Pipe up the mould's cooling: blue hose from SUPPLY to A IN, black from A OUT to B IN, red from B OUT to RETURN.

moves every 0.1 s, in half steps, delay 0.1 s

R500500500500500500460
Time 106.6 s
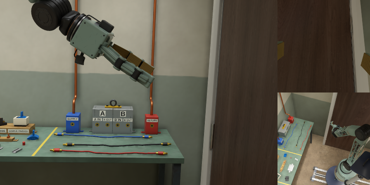C508 R510517454586552500505492600176e398377399

R505498510500500500460
R512494527503498499460
R520496555506496500500
R521502581509494503460
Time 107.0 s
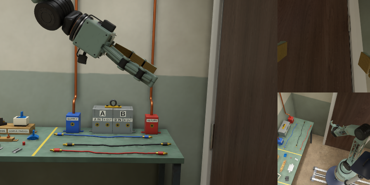C508 R512516458586552501505490599159e399377400

R518512605515492507460
R509518617520490511460
R501524623523488514460
R495528623526488517460
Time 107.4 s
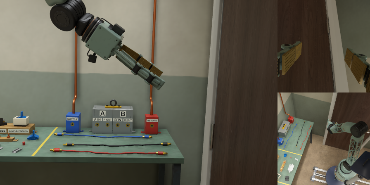C508 R515520485581557512501478597094e406380413

R487530620525486519460
R481530620523484520460
R477530619520484522500
R471532619518482523500
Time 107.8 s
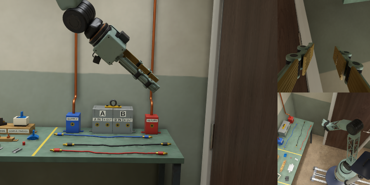C508 R511528512570566527498463593040e411383422

R465532617516480522500
R461532616513476523500
R457530614513476523500
R454528613513476523500
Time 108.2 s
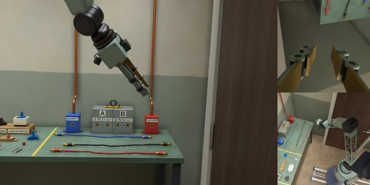C508 R504534534557572539494456590040e414387430

R447526613511476523500
R444522610511476523500
R440518611511474523500
R436516609511474523500
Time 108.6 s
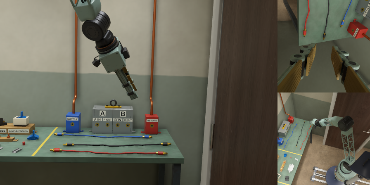C508 R492542557538577552488449585040e419392441

R433512611511474525500
R428510607510472527500
R424510601510472527500
R420512600510472527500
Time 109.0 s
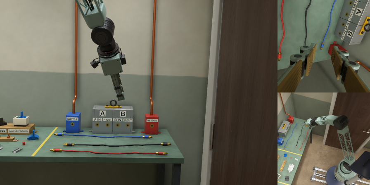C508 R477547580514578561483442579040e424399452

R416516594509476530500
R415520590509484537500
R414526587504492544500
R414534585501498549500
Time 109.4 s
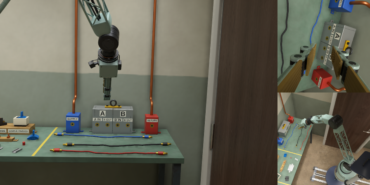C508 R459551601488576564487435575040e428408465

R414546581493504552500
R414552574488506555500
R409560562481506557500
R407566551475506557500
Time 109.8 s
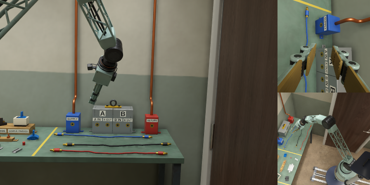C508 R440561618462573557514444581040e432424483

R405570538470504553500
R404574527466502552500
R406576515463500549500
R413574502463496542500
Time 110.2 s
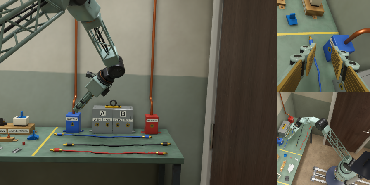C508 R417579626435566537533482592040e436453506

R425576504471492535500
R442582521486488523500
R463578530496490513500
R479560525502496507500
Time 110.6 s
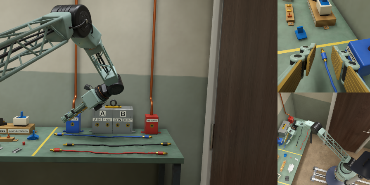C508 R405594629423560522528501596040e436473517

R490538516503500503500
R498516506
hold
hold
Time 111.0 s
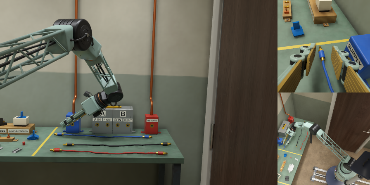C508 R403600632421558522527501596040e436485522

hold
R489512503501504498500
R479524506500506494500
R472538508499510491500
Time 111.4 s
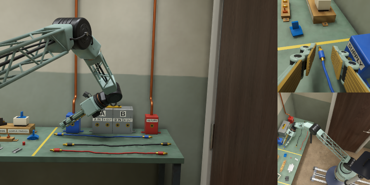C508 R401602632422559523529500596040e435484522

R475546506497512489500
R482546504
R486534504
R497518503
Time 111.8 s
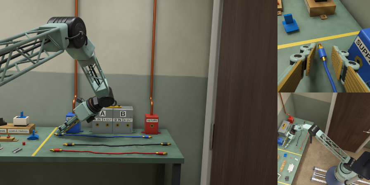C508 R396612634427563527534500594040e430484524

hold
hold
R500502500500502500460
hold
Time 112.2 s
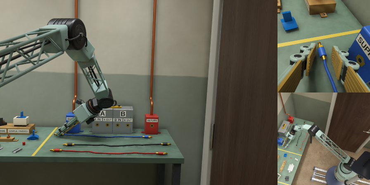C508 R396613634427563527534499594040e430485524

R500500500
hold
hold
hold
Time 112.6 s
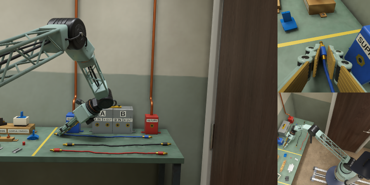C508 R396613634427563528535499594017e430484524

hold
hold
R501486498500504500500
R501470498500510500500
R503464497499524497500
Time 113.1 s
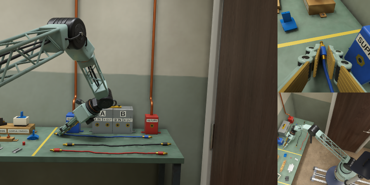C508 R396611634428562529537499593017e430480523

R504468495499538497500
R508468490499548497500
R513468487499552497500
R514474484496550499500
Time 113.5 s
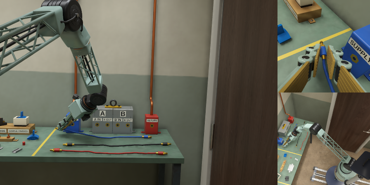C508 R397605633438562547560499580017e426465517

R514482484496546499500
R513486485498540499500
R513490485499538497500
R515492486499538497500
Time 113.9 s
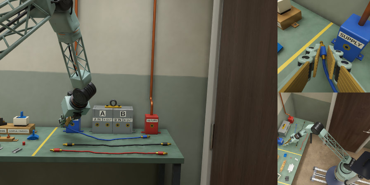C508 R401600629458562566584500554017e419450510

R515494488498536499500
R518496491498536499500
R516502495498534499500
R516506501499534497500
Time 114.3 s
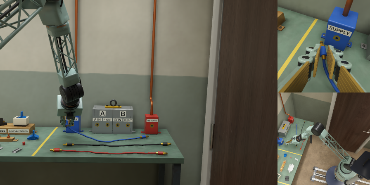C508 R405599626477563574596501529017e411443507

R516508510499530497500
R508508522501520498500
R503506522501512498500
R499502515
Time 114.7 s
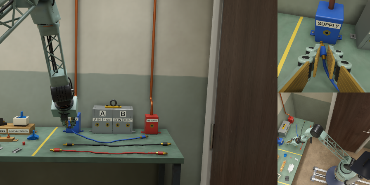C508 R408601628494564577600500508017e404443508

hold
hold
hold
R500500500502510501500
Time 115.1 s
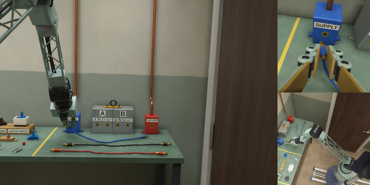C508 R408601629495564577600500507017e403443509

R499500502504520501500
R497502509503524499500
R498502518503524499500
R496500524503516499500
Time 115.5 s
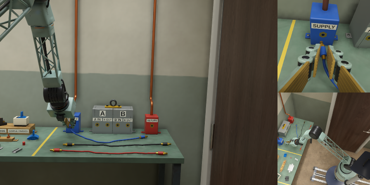C508 R408601630504562578600501494017e397444510

R496500524
R497500522501502498500
R499500521
R500498519
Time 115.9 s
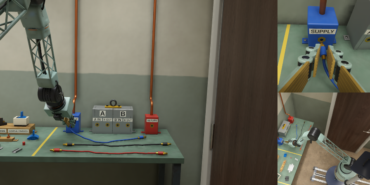C508 R407602635509562578599500488017e394446512

R499498516
R499498516
R499498523
R499498527
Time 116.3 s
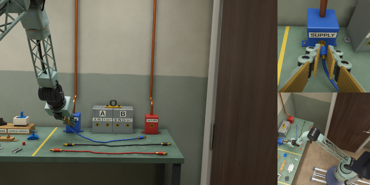C508 R407602638509562578599500488017e394447513

R499496529
R499496535
R499498534
R500498532
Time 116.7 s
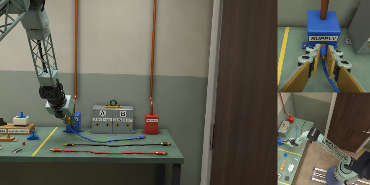C508 R407601640509565576599500488017e394448513

R501498530
R501498522
R501498511
R501498504
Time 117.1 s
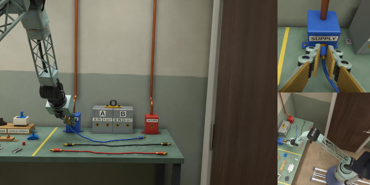C508 R407601640509564577599499489017e394448513

R502500501
R502498501
R500498500
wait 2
R501498496
R501498492
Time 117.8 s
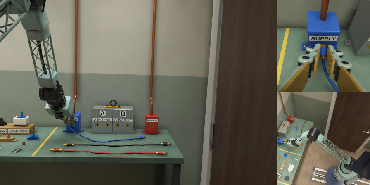C508 R407601640509562578599500489017e394448513

hold
hold
R501500496
R500500500498500499523
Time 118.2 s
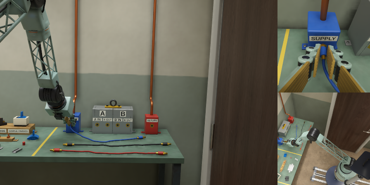C508 R407601640509561579599500489017e394448513

hold
R500500500
hold
R500498500
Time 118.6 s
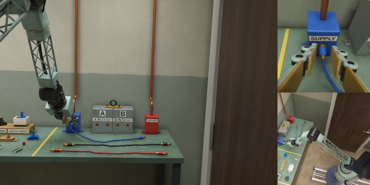C508 R407601640509562578599500489040e394448513

R502486488
R511472474
R535456463499504502500
R565454458499510502500
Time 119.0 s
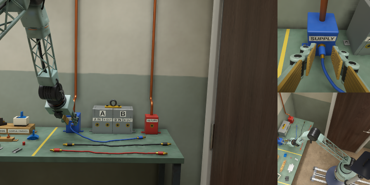C508 R408597636509561578599500488040e396442509

R593460462498522499500
R611470470498534499500
R614482481498540499500
R613490485498542499500
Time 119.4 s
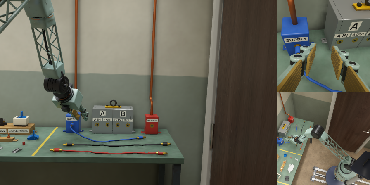C508 R430589628523562575595501470040e402436503

R609498490498542499500
R610500493499542497500
R609506494499544497500
R611510495499546497500
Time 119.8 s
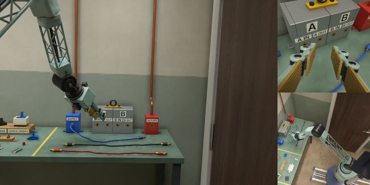C508 R454588626543563565583501444040e406439505

R614514498499546497500
R618520500499546497500
R620526502499544496500
R608536505499540496500
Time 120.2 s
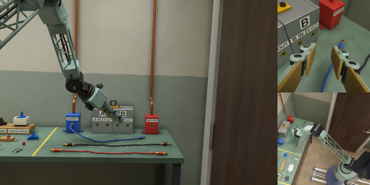C508 R480591626561564547560501420040e413450512

R590542507501530496500
R559538507501516496500
R532530504501506496500
R512516502
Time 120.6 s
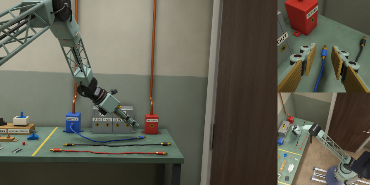C508 R496598627569564535545500411040e418461517

hold
hold
hold
R509512505
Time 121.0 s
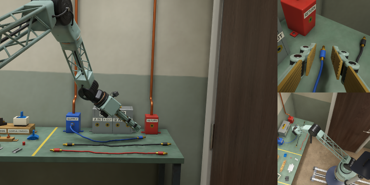C508 R497600627570563535545500410040e418463518

R516526508500502500500
R521542511
R520548511
R516546510
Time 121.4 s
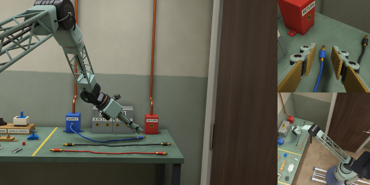C508 R501607629570563534543500410040e421471521

R511534506
R505516504
R502504501
hold
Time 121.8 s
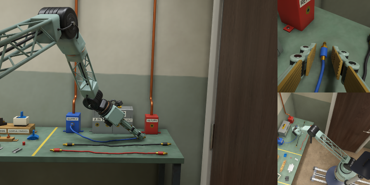C508 R503613630570563534544500410040e422475523

R498500499502500501460
hold
R500500500
hold
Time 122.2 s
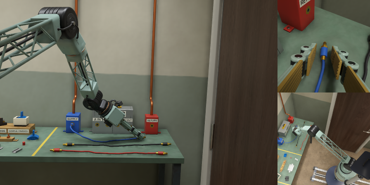C508 R503613630570562534544501410026e422475522

hold
hold
hold
hold
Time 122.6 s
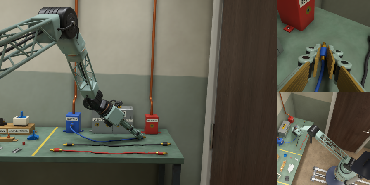C508 R503613630570563534544501410016e422475522

R496480499
R489460496500496500500
R465442490498484499500
R444442485498470499500
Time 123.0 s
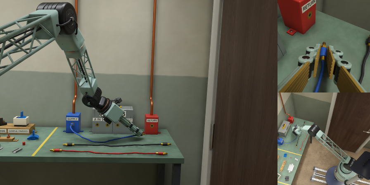C508 R501607630569562537547501411016e422471521

R437456485499466502500
R446476486499466504500
R451486490497466503500
R449486489497466501500
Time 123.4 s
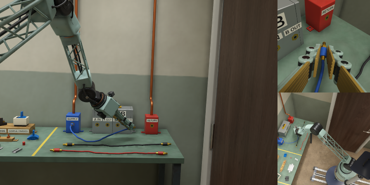C508 R487598627557562555570500428016e420452511

R451492490497466501500
R453496490499466502500
R452496492499466504500
R449496494499466504500
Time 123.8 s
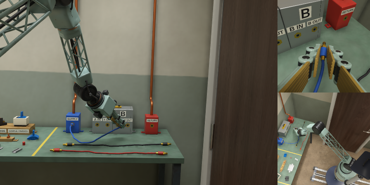C508 R477597625544562565583499445016e421447507

R447498495499466504500
R447502495499466502500
R448502497499464502500
R445504501501462503500
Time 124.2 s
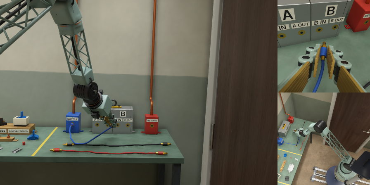C508 R465596623527563573594498467016e423443503

R442506502501462504500
R436512508499460504500
R428518520499458502500
R437522530499464502500
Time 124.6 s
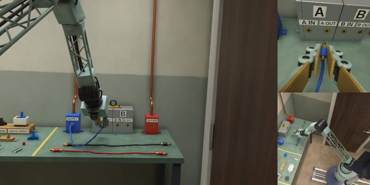C508 R449598625503563577600498497016e427443503

R461520535501480504500
R484514530
R497506516502498501500
hold
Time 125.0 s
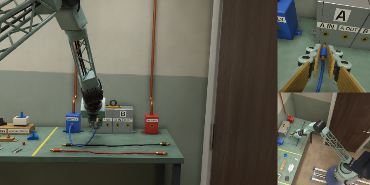C508 R444601631495563577600500506016e427448506

hold
hold
R499500502
hold
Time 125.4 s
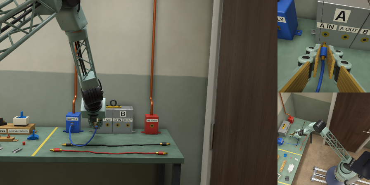C508 R444601631495563578600500506016e427448506

R499500502
hold
hold
R499500508
R501500517
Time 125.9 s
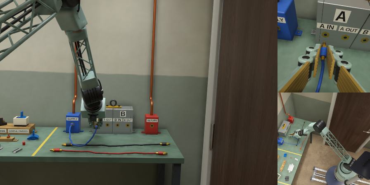C508 R444601631495563578600500506016e427448506

R501500523497502501500
R499500523
R497498522
R497500520
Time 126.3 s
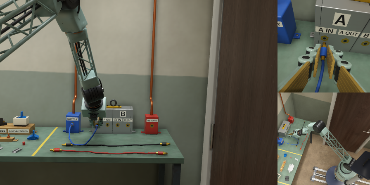C508 R444601636495564577600501506016e427450508

R498498518
R500498519
R499498516
R498498518
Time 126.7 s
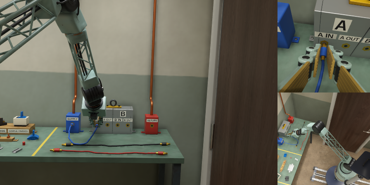C508 R443601640495564576600500506016e426452509

R498498525
R499498527
R498498531
R499500534
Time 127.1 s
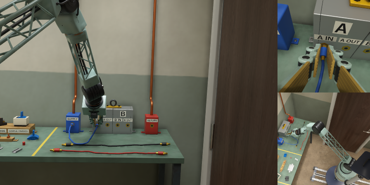C508 R443601642495566575600501506016e425453510

R499500527
R500498525
R501498515
R500498506
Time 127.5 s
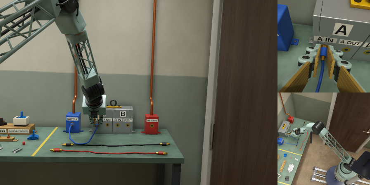C508 R443601643496566575600500506016e425453510

R501498498
R500498494
R500498494
hold
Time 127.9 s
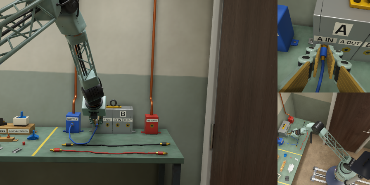C508 R443601643496564577600500505016e425453510

R500498494
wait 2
R499498497
R500500500500500500523
R500500500
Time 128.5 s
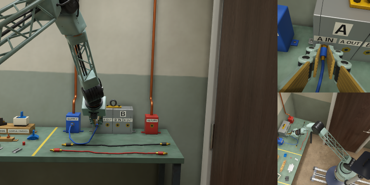C508 R443601643496564577600500505016e425453510

R500500500
hold
hold
hold
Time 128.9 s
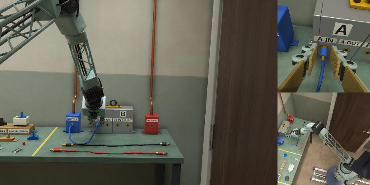C508 R443601643496564577600500505039e425453510

R501498498
R504488487
R511474474
R534458456500504500500
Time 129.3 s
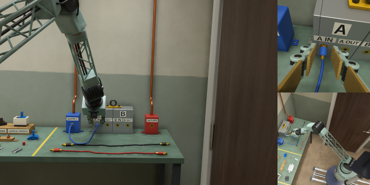C508 R444600641496564577600500505039e425452509

R554454446500510500500
R561464451500520500500
R559476463500528500500
R554486470498532499500
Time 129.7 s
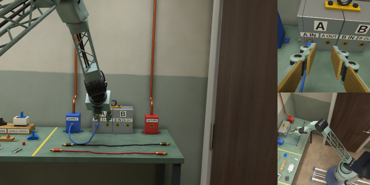C508 R457591630506563578600500492039e428441500

R556488472498534499500
R552492477498534499500
R551492479499534497500
R551494479499534497500
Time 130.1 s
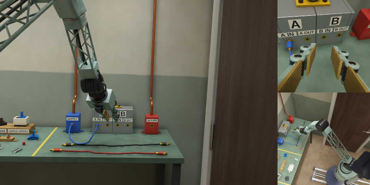C508 R467589625522563575596501471039e427438499

R554496478499534497500
R558500479499536497500
R558500479499536497500
R558502479499536497500
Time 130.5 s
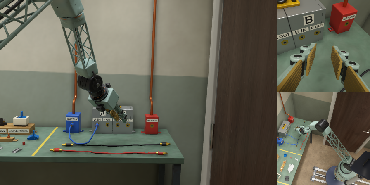C508 R481588619541563566584501446039e424438499

R559500480499536497500
R559502480499538497500
R563506481499540497500
R566508480499542497500
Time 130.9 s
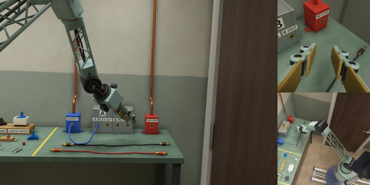C508 R495588615557563552567501426039e424441502

R570512479499544497500
R577514479499548497500
R584518477499552497500
R585528478499550496500
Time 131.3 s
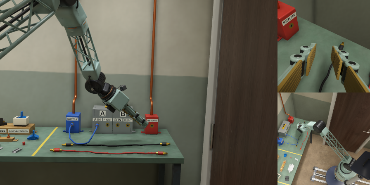C508 R512591610571564529538500407039e426450508

R587536481499546496500
R572542486499534496500
R547538492501516496500
R522524497501506496500
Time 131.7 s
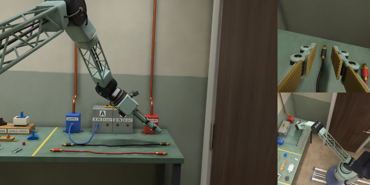C508 R526598606576564511515499401039e431463514

hold
R499504502
hold
hold
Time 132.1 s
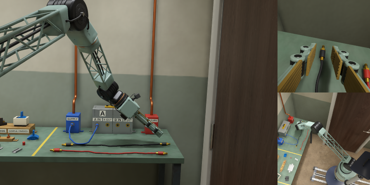C508 R528600606577563510513500401039e433467516

hold
R508510501
R518524502
R524542504501500498500
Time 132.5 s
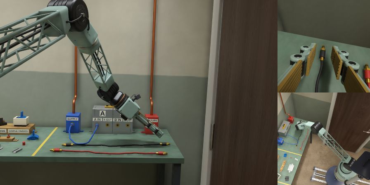C508 R530603606577563510513499401039e434470516

R524548504
R518546502
R512532502
R504516501
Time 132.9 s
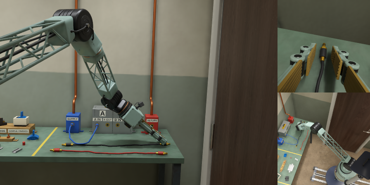C508 R534612607577562510513499401039e437478519

hold
hold
R500498500502500501461
hold
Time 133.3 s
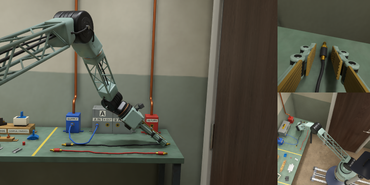C508 R534613607577562510513500401039e438478519

R500500500500500500500
R500500500
hold
hold
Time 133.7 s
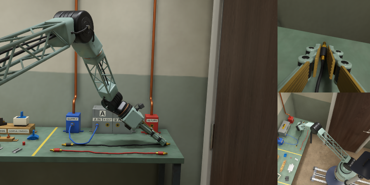C508 R534613607577562510513500401016e438478519

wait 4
R501500498
hold
hold
hold
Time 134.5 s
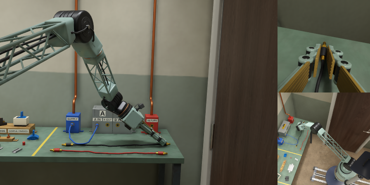C508 R534613607577562510513500401016e438478519

R497482501
R489462501500498500500
R465446503500486500500
R447444508499472502500
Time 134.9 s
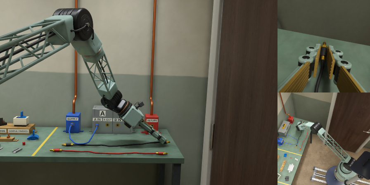C508 R532607607577562512515500401016e435471516

R440454509499462502500
R444472511497458501500
R445484513499456502500
R446488511499458504500
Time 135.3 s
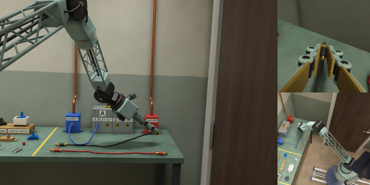C508 R521599609573561531539500408016e433458510

R450490511499462504500
R454496512499464504500
R456496513499464502500
R456498511499464502500
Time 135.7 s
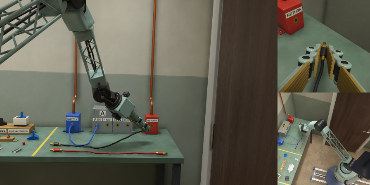C508 R509596612561562550564499423016e433449505

R456500513501464504500
R457500515501464504500
R457500515499464502500
R459502516499466502500
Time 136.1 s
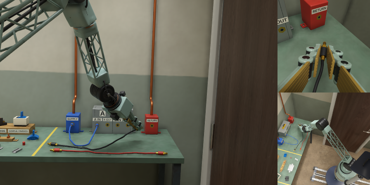C508 R500596614546562564581499442016e435445501

R459504516501466503500
R460504518501464503500
R460504518501464503500
R461506521501464503500
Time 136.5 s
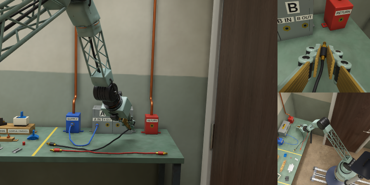C508 R490596618529562573593499464016e439444499

R463508523501464503500
R462510525501464503500
R456512536501464503500
R455516546501464503500
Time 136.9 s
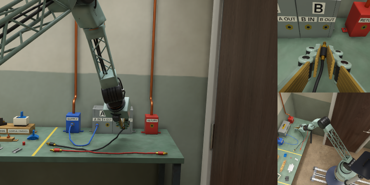C508 R482598623510563577599499488016e444447498

R467518548501476503500
R482514540501488503500
R494506525
hold
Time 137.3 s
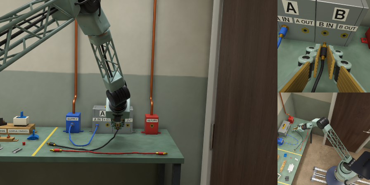C508 R474601633495563577600500507016e446455503

hold
R500500500
hold
hold
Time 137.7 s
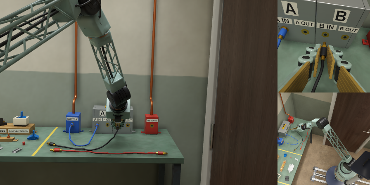C508 R474601633495563578600500507016e446455503

R501498509
R501498517501500498500
R499500523
R498498525
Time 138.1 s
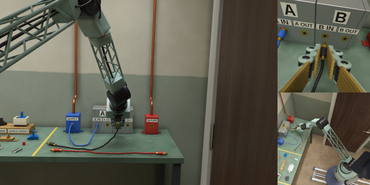C508 R474601635495563578600500507016e445456504

R499500523
R497500520
R498500518
R499500516
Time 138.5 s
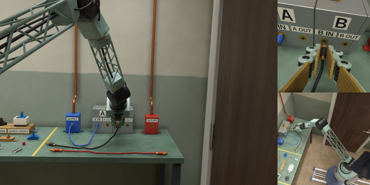C508 R474601640495563578600500507016e445458505

R499500516
R500498519
R500498525
R499498527
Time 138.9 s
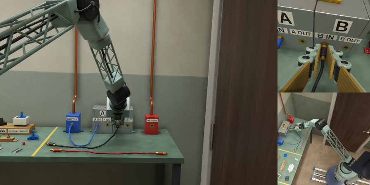C508 R473601643495563577600500507016e444460507

R500496532
R499496534
R499496527
R500498525
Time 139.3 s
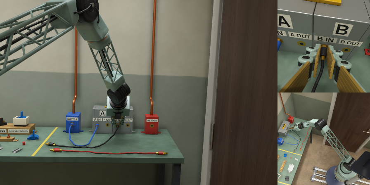C508 R473601645495565576600500507016e443461507

R501498515
R502498507
R503498499
R502498494
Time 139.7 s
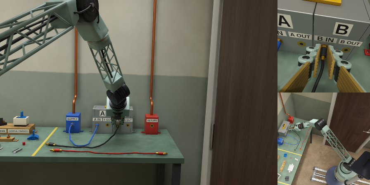C508 R473601644495563578600499506016e444460507

R500498494
hold
hold
R499498497
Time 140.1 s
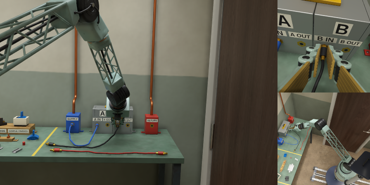C508 R473601644495562578600499506016e444460507

R499500502500500500524
hold
hold
hold
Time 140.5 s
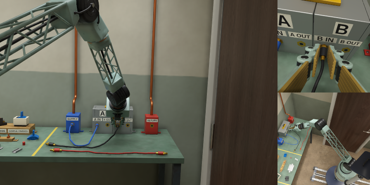C508 R473601644495562578600499506033e444461507

hold
hold
R499496497
R497486489
R494474473
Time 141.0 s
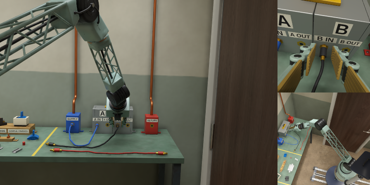C508 R473601644495562578600499506040e444460507

R480464451500496500500
R461458434500490500500
R439460423497472501500
R422468417497454501500
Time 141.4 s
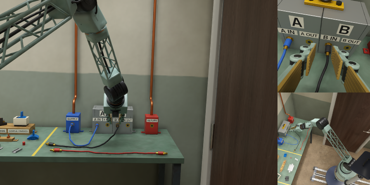C508 R467592632492561579599498512040e442446499

R413482418497444501500
R405488420497438503500
R401496423496436505500
R401502425496436505500
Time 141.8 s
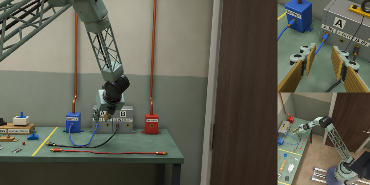C508 R450588617467562571590497544040e444441494

R400508428497436503500
R399514430497436503500
R398520434497436503500
R400528439497438503500
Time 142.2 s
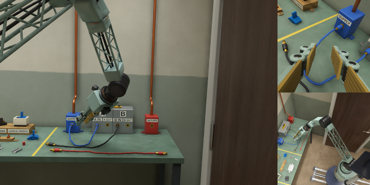C508 R428589601440563550562497578040e445443495

R406536447497446503500
R420542456497458503500
R442542472497474503500
R467536487497488503500
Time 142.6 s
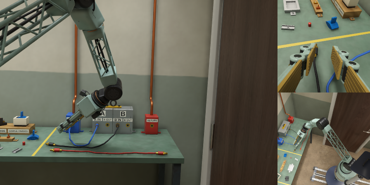C508 R407597589426563522527498596040e439452504

R487520496
hold
hold
hold
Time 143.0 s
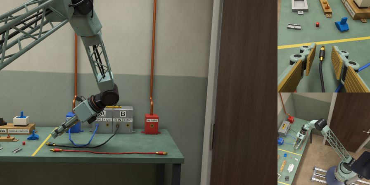C508 R404601588424563519524500597040e439454506

R491512501
R484524503
R477540505500502500500
R479546506
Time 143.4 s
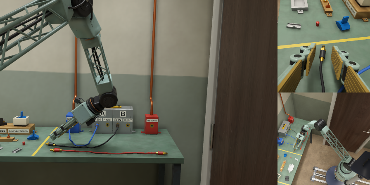C508 R401604588424563519524500597040e438456507

R484544505
R491532503
R496514501
hold
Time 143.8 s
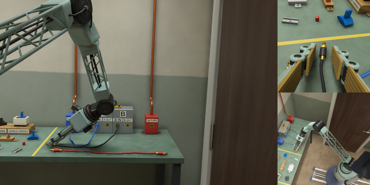C508 R398613589424562519525500597040e437462511

hold
R500500500500500500460
hold
hold
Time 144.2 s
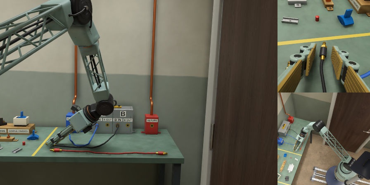C508 R398613589424562519525500597040e437462511

hold
hold
hold
hold
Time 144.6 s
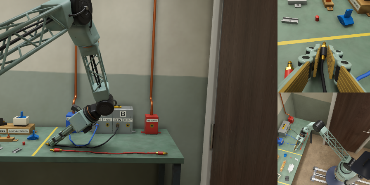C508 R398613589424562519525500597016e437462511

hold
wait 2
R501484498
R507464498500502500500
R526444498500506500500
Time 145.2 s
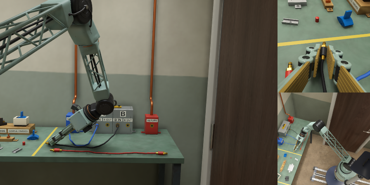C508 R398611589424562520525500597016e437462511

R546434503500514500500
R570436511500532500500
R589446524500548500500
R601462532500554500500
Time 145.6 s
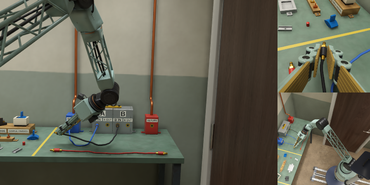C508 R413596592431562537547500588016e442447499

R604476537500558500500
R603490545501560498500
R603498551501560498500
R599504558499560497500
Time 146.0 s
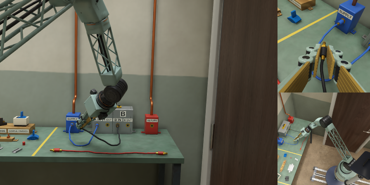C508 R436593601452562562579501561016e446441493

R592510565499560496500
R578518568500558494500
R565522570502556494500
R549524573501548496500
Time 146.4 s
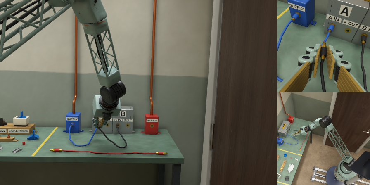C508 R454596616480562576597502524016e443443496

R535526577499536496500
R521524570499524496500
R508518553
R500508532
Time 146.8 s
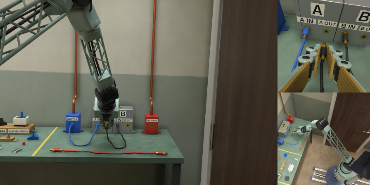C508 R460601630494563577600501507016e438450503

hold
hold
hold
R499502504
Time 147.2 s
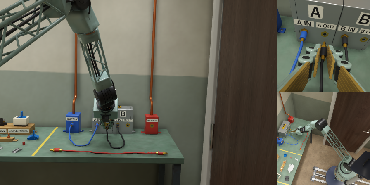C508 R459601631495563578600500506016e437451504

R498500512
R498500518502502501500
R499500523
R498500525
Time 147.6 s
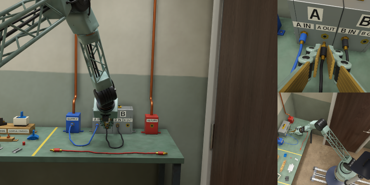C508 R459601635496562578600500505016e436452506

R497500522
R497500520
R498500518
R499500516
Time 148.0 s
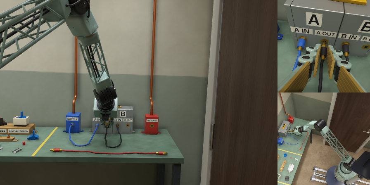C508 R459601639496562578600500505016e436454507

R499500516
R500498519
R500498525
R499498527
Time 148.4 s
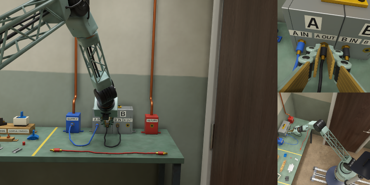C508 R458601642495563577600501506016e435456508

R498498531
R499498534
R499496529
R499498527
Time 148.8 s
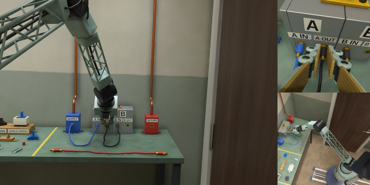C508 R458601643496565576600500505016e434456509

R501498517
R502498507
R502498501
R501500496
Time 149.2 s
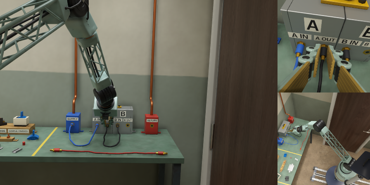C508 R458601643496562578600500505016e434456509

R499498496
R499500496
R499498496500500500500
hold
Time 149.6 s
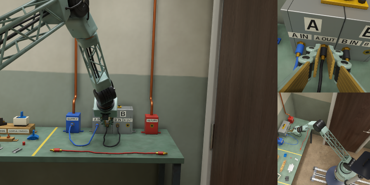C508 R458601643496562578600500505016e435456509

hold
R501500498
R499500502500500500524
hold
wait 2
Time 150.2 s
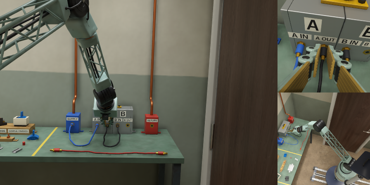C508 R458601643496562578600500505020e435456509

R500502500
hold
R501498498
R503486486
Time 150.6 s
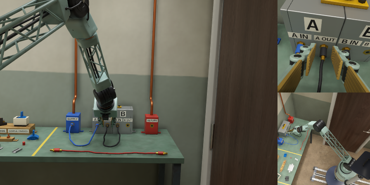C508 R458602644496562578600500505040e435457509

R508474471
R522460446500504500500
R534458429497510501500
R537466434497520501500
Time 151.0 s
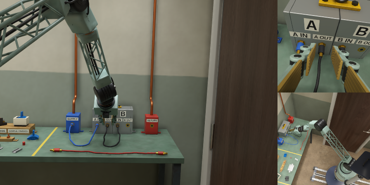C508 R462595635499562579600500502040e436446502

R535480446498528499500
R532490454498530499500
R534490456500532500500
R533492458498534499500
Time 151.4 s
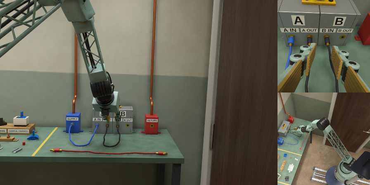C508 R469590623513561578598501482040e433439497

R535494459498534499500
R536494455499536497500
R541496455499538497500
R541498455499538497500
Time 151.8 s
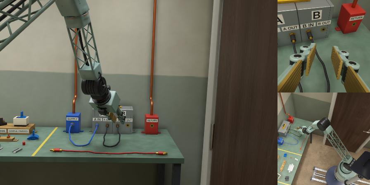C508 R476589614530561573592501462040e429436496

R544498451498540499500
R544500451498542499500
R547500448497544497500
R551504448497546497500
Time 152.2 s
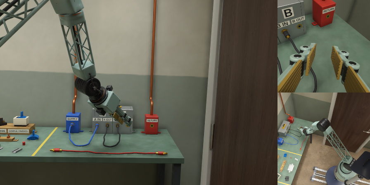C508 R486588604548561563578502438040e425434495

R554506444499550497500
R560510440499554497500
R561514438497556497500
R565518437497558497500
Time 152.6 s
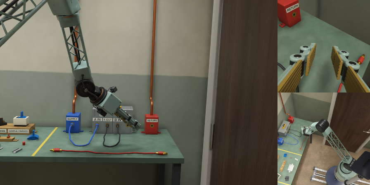C508 R500589589569562539548502412040e423437499

R568524436497558497500
R570534437499554497500
R563542445499546497500
R547542465499530496500
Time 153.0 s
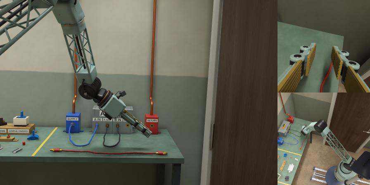C508 R513594577578562512515501401040e426444504

R529534482
R513518494499504497500
R504506499
hold
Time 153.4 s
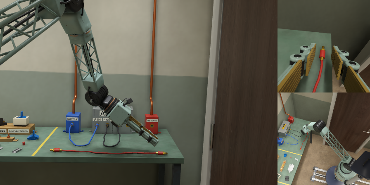C508 R520601572579561501501501400040e430452508

hold
R508512501
R516524501
R523540499
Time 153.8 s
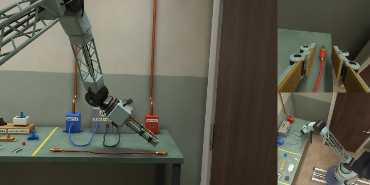C508 R521601572580561501501500400040e431453508

R523546499
R518542502
R513532500
R506514500
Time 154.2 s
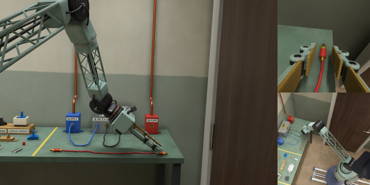C508 R526612572580561501501500400040e435462512

hold
hold
R498500499500500500460
hold
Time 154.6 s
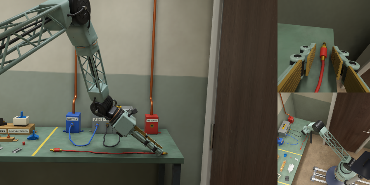C508 R526613572580561501501500400040e436462512

hold
hold
hold
hold
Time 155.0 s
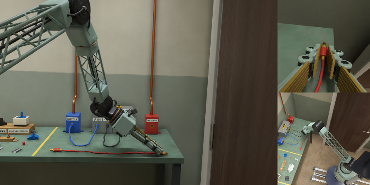C508 R526613572580560501501500400017e436462512

hold
hold
R501482504
R500464513500496500500
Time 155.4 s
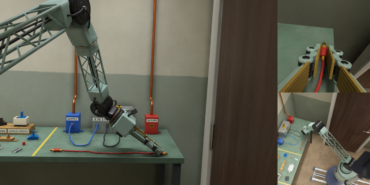C508 R526613572580560501501500400016e436462512

R501452534500482500500
R502450556500466500500
R502462562500454500500
R501476559502450501500
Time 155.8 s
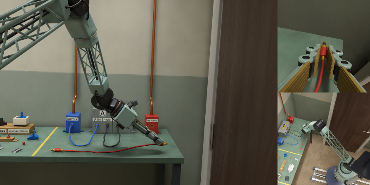C508 R527602583578560517522499403016e436453506

R501488555502450501500
R497492552501452503500
R498492550501454503500
R499496546501456503500
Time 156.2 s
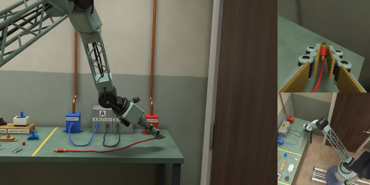C508 R527599595568560542554498416016e442449501

R499498542503458503500
R499500540503462503500
R498500537501464503500
R499502535501466503500
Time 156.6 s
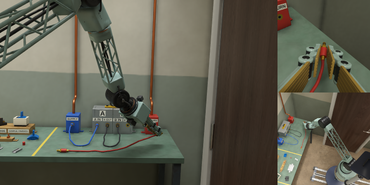C508 R526599603555561557572499431016e448449498

R499500534501466503500
R499500534502468501500
R500502532502470501500
R498502531502470501500
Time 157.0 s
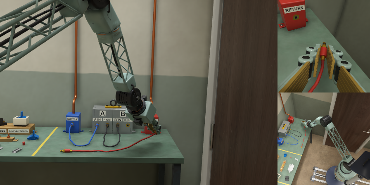C508 R526599611539561569587499451016e456452495

R499502529501472503500
R499502529501472503500
R499504529501472503500
R499504527501472503500
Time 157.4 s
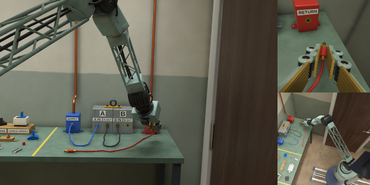C508 R526599618524562575595499470016e463456493

R499502529504472501500
R500504532502472501500
R499506534502470501500
R497504541502468501500
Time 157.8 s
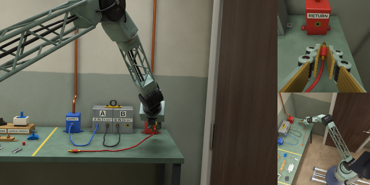C508 R526600625508562578600499490016e470463493

R496506549502470501500
R498508550501478503500
R500508544504490501500
R499504529
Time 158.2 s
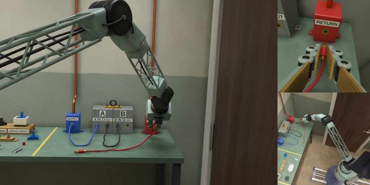C508 R525601634495562578600500506016e474472495

R498500512503500499500
hold
hold
R500502500
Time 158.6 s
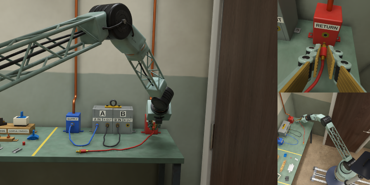C508 R525601636495561579600500507016e474475497

hold
R501500503
R501498511
R500498519499502502500
R499498523
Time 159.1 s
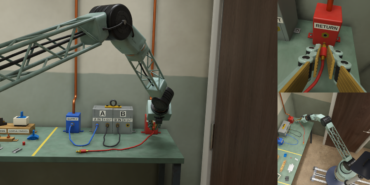C508 R525601637495561579600500507016e474476497

R499500523
R499500523
R499498521
R498498518
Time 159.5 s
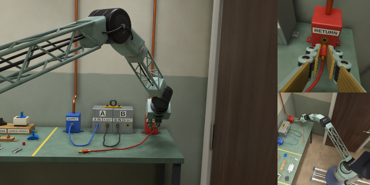C508 R525601643495562579600501506016e473479500

R499500516
R500500519
R499498521
R500498525
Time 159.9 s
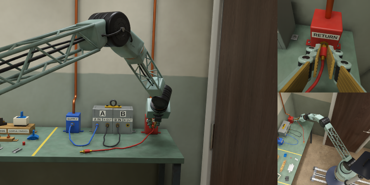C508 R525601646494562578600501507016e472482501

R500498525503502499500
R500500532
R500500532
hold
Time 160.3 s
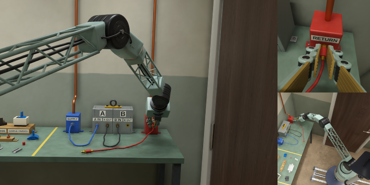C508 R524601648495563577600501506016e472483502

R501498522
R503500511
R503500503
R503500497
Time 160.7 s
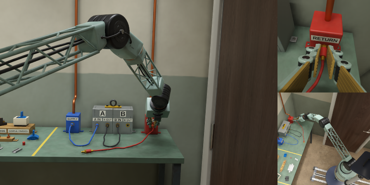C508 R524601648495562578600501506016e472483502

R500500494
hold
hold
R498500499
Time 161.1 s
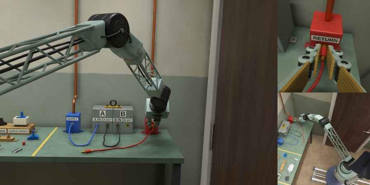C508 R524601648496561579600500505016e472482502

R499500502500498500524
R499500502
hold
hold
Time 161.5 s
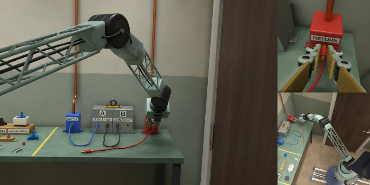C508 R524601648495561579600500506016e472482502

hold
hold
hold
hold
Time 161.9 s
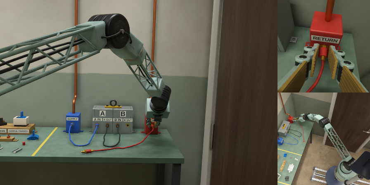C508 R524601648495561579600500506032e472482502

hold
hold
R499498497
R498488487
R495474471
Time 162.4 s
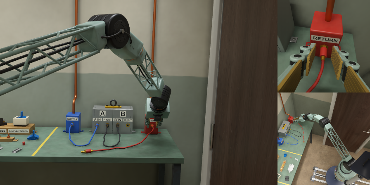C508 R524601648495561579600500506040e472482502

R478462446498494499500
R461458428497486501500
R445462418497466501500
R436472420497446501500
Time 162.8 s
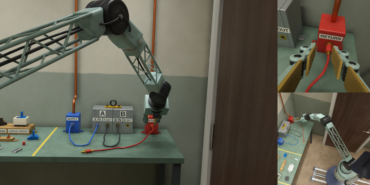C508 R520594637493561579600499510040e471469496

R433482423497434503500
R430484426497430503500
R429492428497430503500
R427496429497432503500
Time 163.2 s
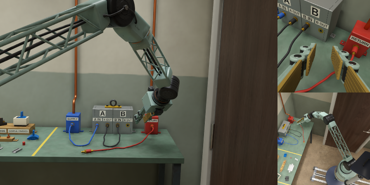C508 R504588618458562566584498555040e478467489

R428502432496432505500
R426502431496432505500
R428506432497432503500
R424508430499430504500
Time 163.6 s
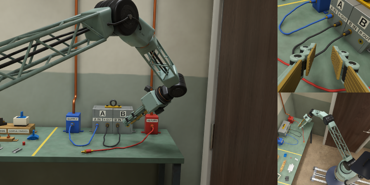C508 R488588603433563539549498587040e479475493

R425512435497432503500
R425516435497432503500
R424518437497432503500
R426526437495434503500
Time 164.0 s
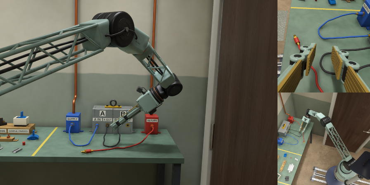C508 R472590588423563503503498600040e473484502

R425530441495440503500
R430538445497450501500
R448540459497468501500
R468534477496484501500
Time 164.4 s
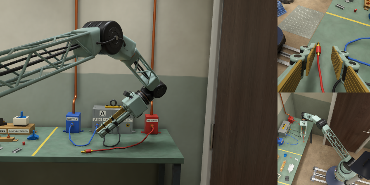C508 R456597576427563474465498594040e463488510

R488520492
R494508498
hold
hold
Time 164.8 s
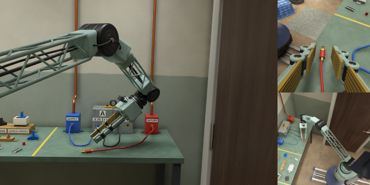C508 R453600574428562470461500592040e462490511

hold
hold
R492510497
R485524493
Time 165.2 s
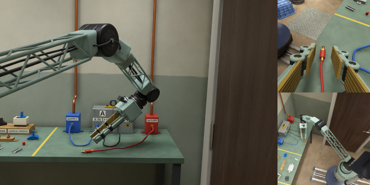C508 R453601574428562470461500592040e462490512

R480540491500498500500
R479548493500496500500
R483544494
R489532494
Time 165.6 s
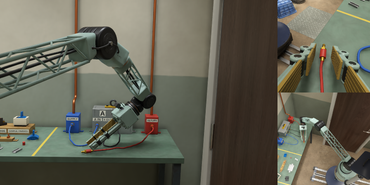C508 R449610573428562468459500591040e461492513

R497516497
hold
hold
R499498502501500498460
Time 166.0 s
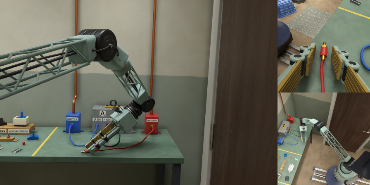C508 R448613572428562468459500591040e460494514

hold
R500500500500500500500
hold
hold
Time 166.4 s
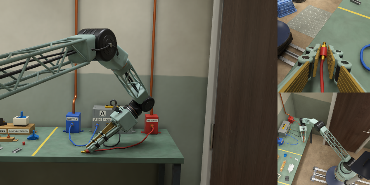C508 R448613572429562468459500591017e460494514

hold
hold
hold
R500482500
R505462504500502500500
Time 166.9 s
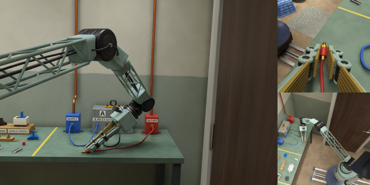C508 R448612572428562468459500591016e460493514

R520440515500514500500
R535430529500528500500
R545438536501544503500
R549456542501556503500
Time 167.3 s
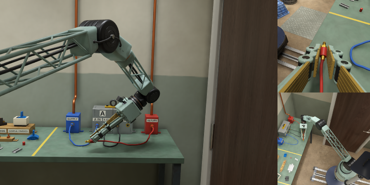C508 R453599577425563478473501596016e462487510

R552472545501564503500
R553480549502564501500
R554486552503564499500
R554490554503564499500
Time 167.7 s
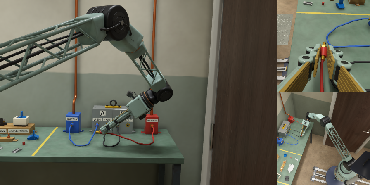C508 R464593587422561513517501598016e472476499

R551496557503564497500
R550500559501564496500
R547504560499566496500
R547508562499566496500
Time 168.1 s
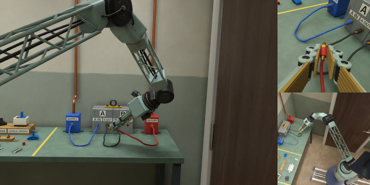C508 R475593600436561547560501580016e474465491

R542510563501564496500
R538512563501564496500
R531514559499562497500
R528516556499558497500
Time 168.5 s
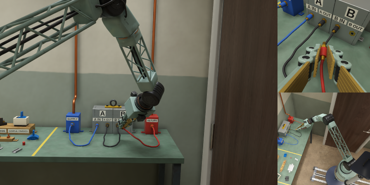C508 R484595614464561571589501545016e468457490

R523520563499552496500
R518524571499548496500
R511524567499534497500
R504520552499518497500
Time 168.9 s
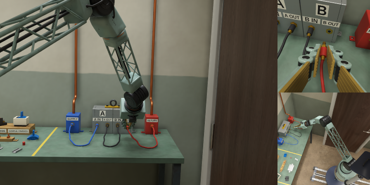C508 R489600630492562578600501509016e456457499

R500512532
hold
R501500503
hold
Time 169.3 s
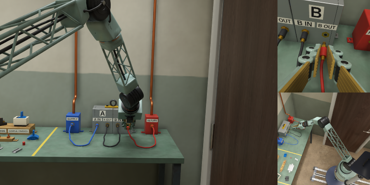C508 R489601634495562578600500506016e455460501

hold
hold
R499498508498502499500
R499498516
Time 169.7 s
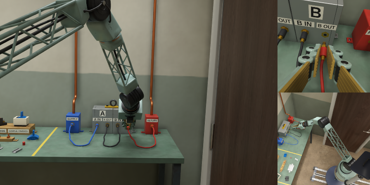C508 R489601634495562578600500506016e455460501

R497498520497502497500
R499498523
R497498522498502499500
R499502521
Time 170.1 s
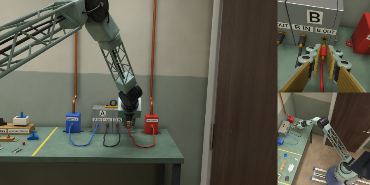C508 R489601639496564577600500505016e452461503

R498500518
R499500516
R499500516
R500498519
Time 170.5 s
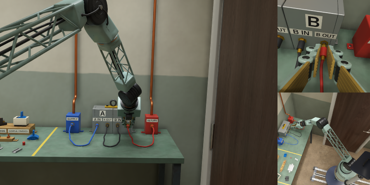C508 R488601643497564577600500505016e452463505

R501498523
R500498525503500499500
R501498530
R499498534
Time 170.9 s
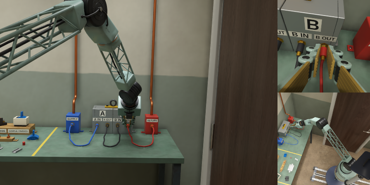C508 R488601645496565576600500506016e451464506

hold
R501498523
R501498515
R503498505
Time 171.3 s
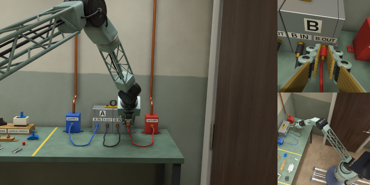C508 R488601646496565576600500505016e451465506

R501498496
R501498492
hold
R500498494
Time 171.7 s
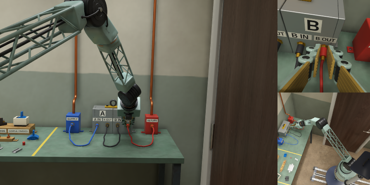C508 R488601645497564577600499505016e451464506

hold
hold
R499498496
R498500499500500500523
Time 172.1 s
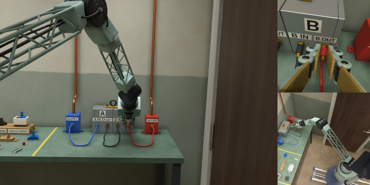C508 R488601645496564577600500505016e451464506

hold
hold
hold
hold
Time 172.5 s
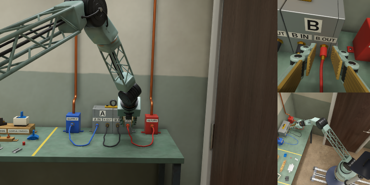C508 R488601645496564577600500505039e451464506

hold
R501498498
R501488490
R501474479
R501456465
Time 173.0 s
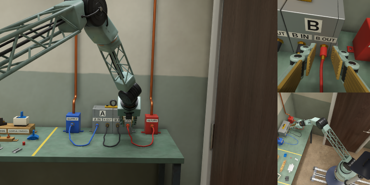C508 R488600644496564577600499505039e451463505

R503442453500500500540
R502430444
R501428439
R501428439
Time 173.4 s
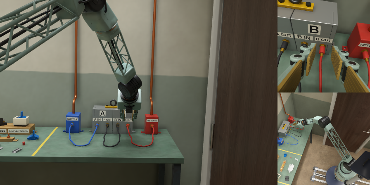C508 R489588635497563578600499504041e451450497

R503426440
R502430444
R501438448
R499452460
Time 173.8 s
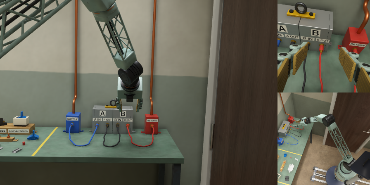C508 R490570620498563578600499504079e448431482

R501468473
R500486487
hold
R499500502
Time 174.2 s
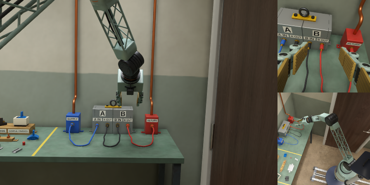C508 R490564615497563577600499505079e447427479

hold
hold
hold
hold
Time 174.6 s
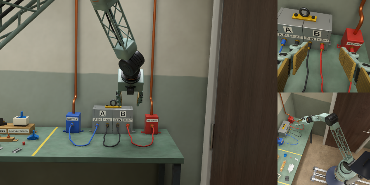C508 R490564615497564577600499505079e447427479

hold
hold
hold
hold
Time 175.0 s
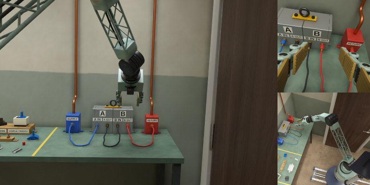C508 R490564615497564577600499505079e447427479

hold
hold
hold
hold
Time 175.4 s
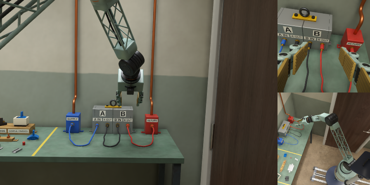C508 R490564615497564577600499505079e447427479

done
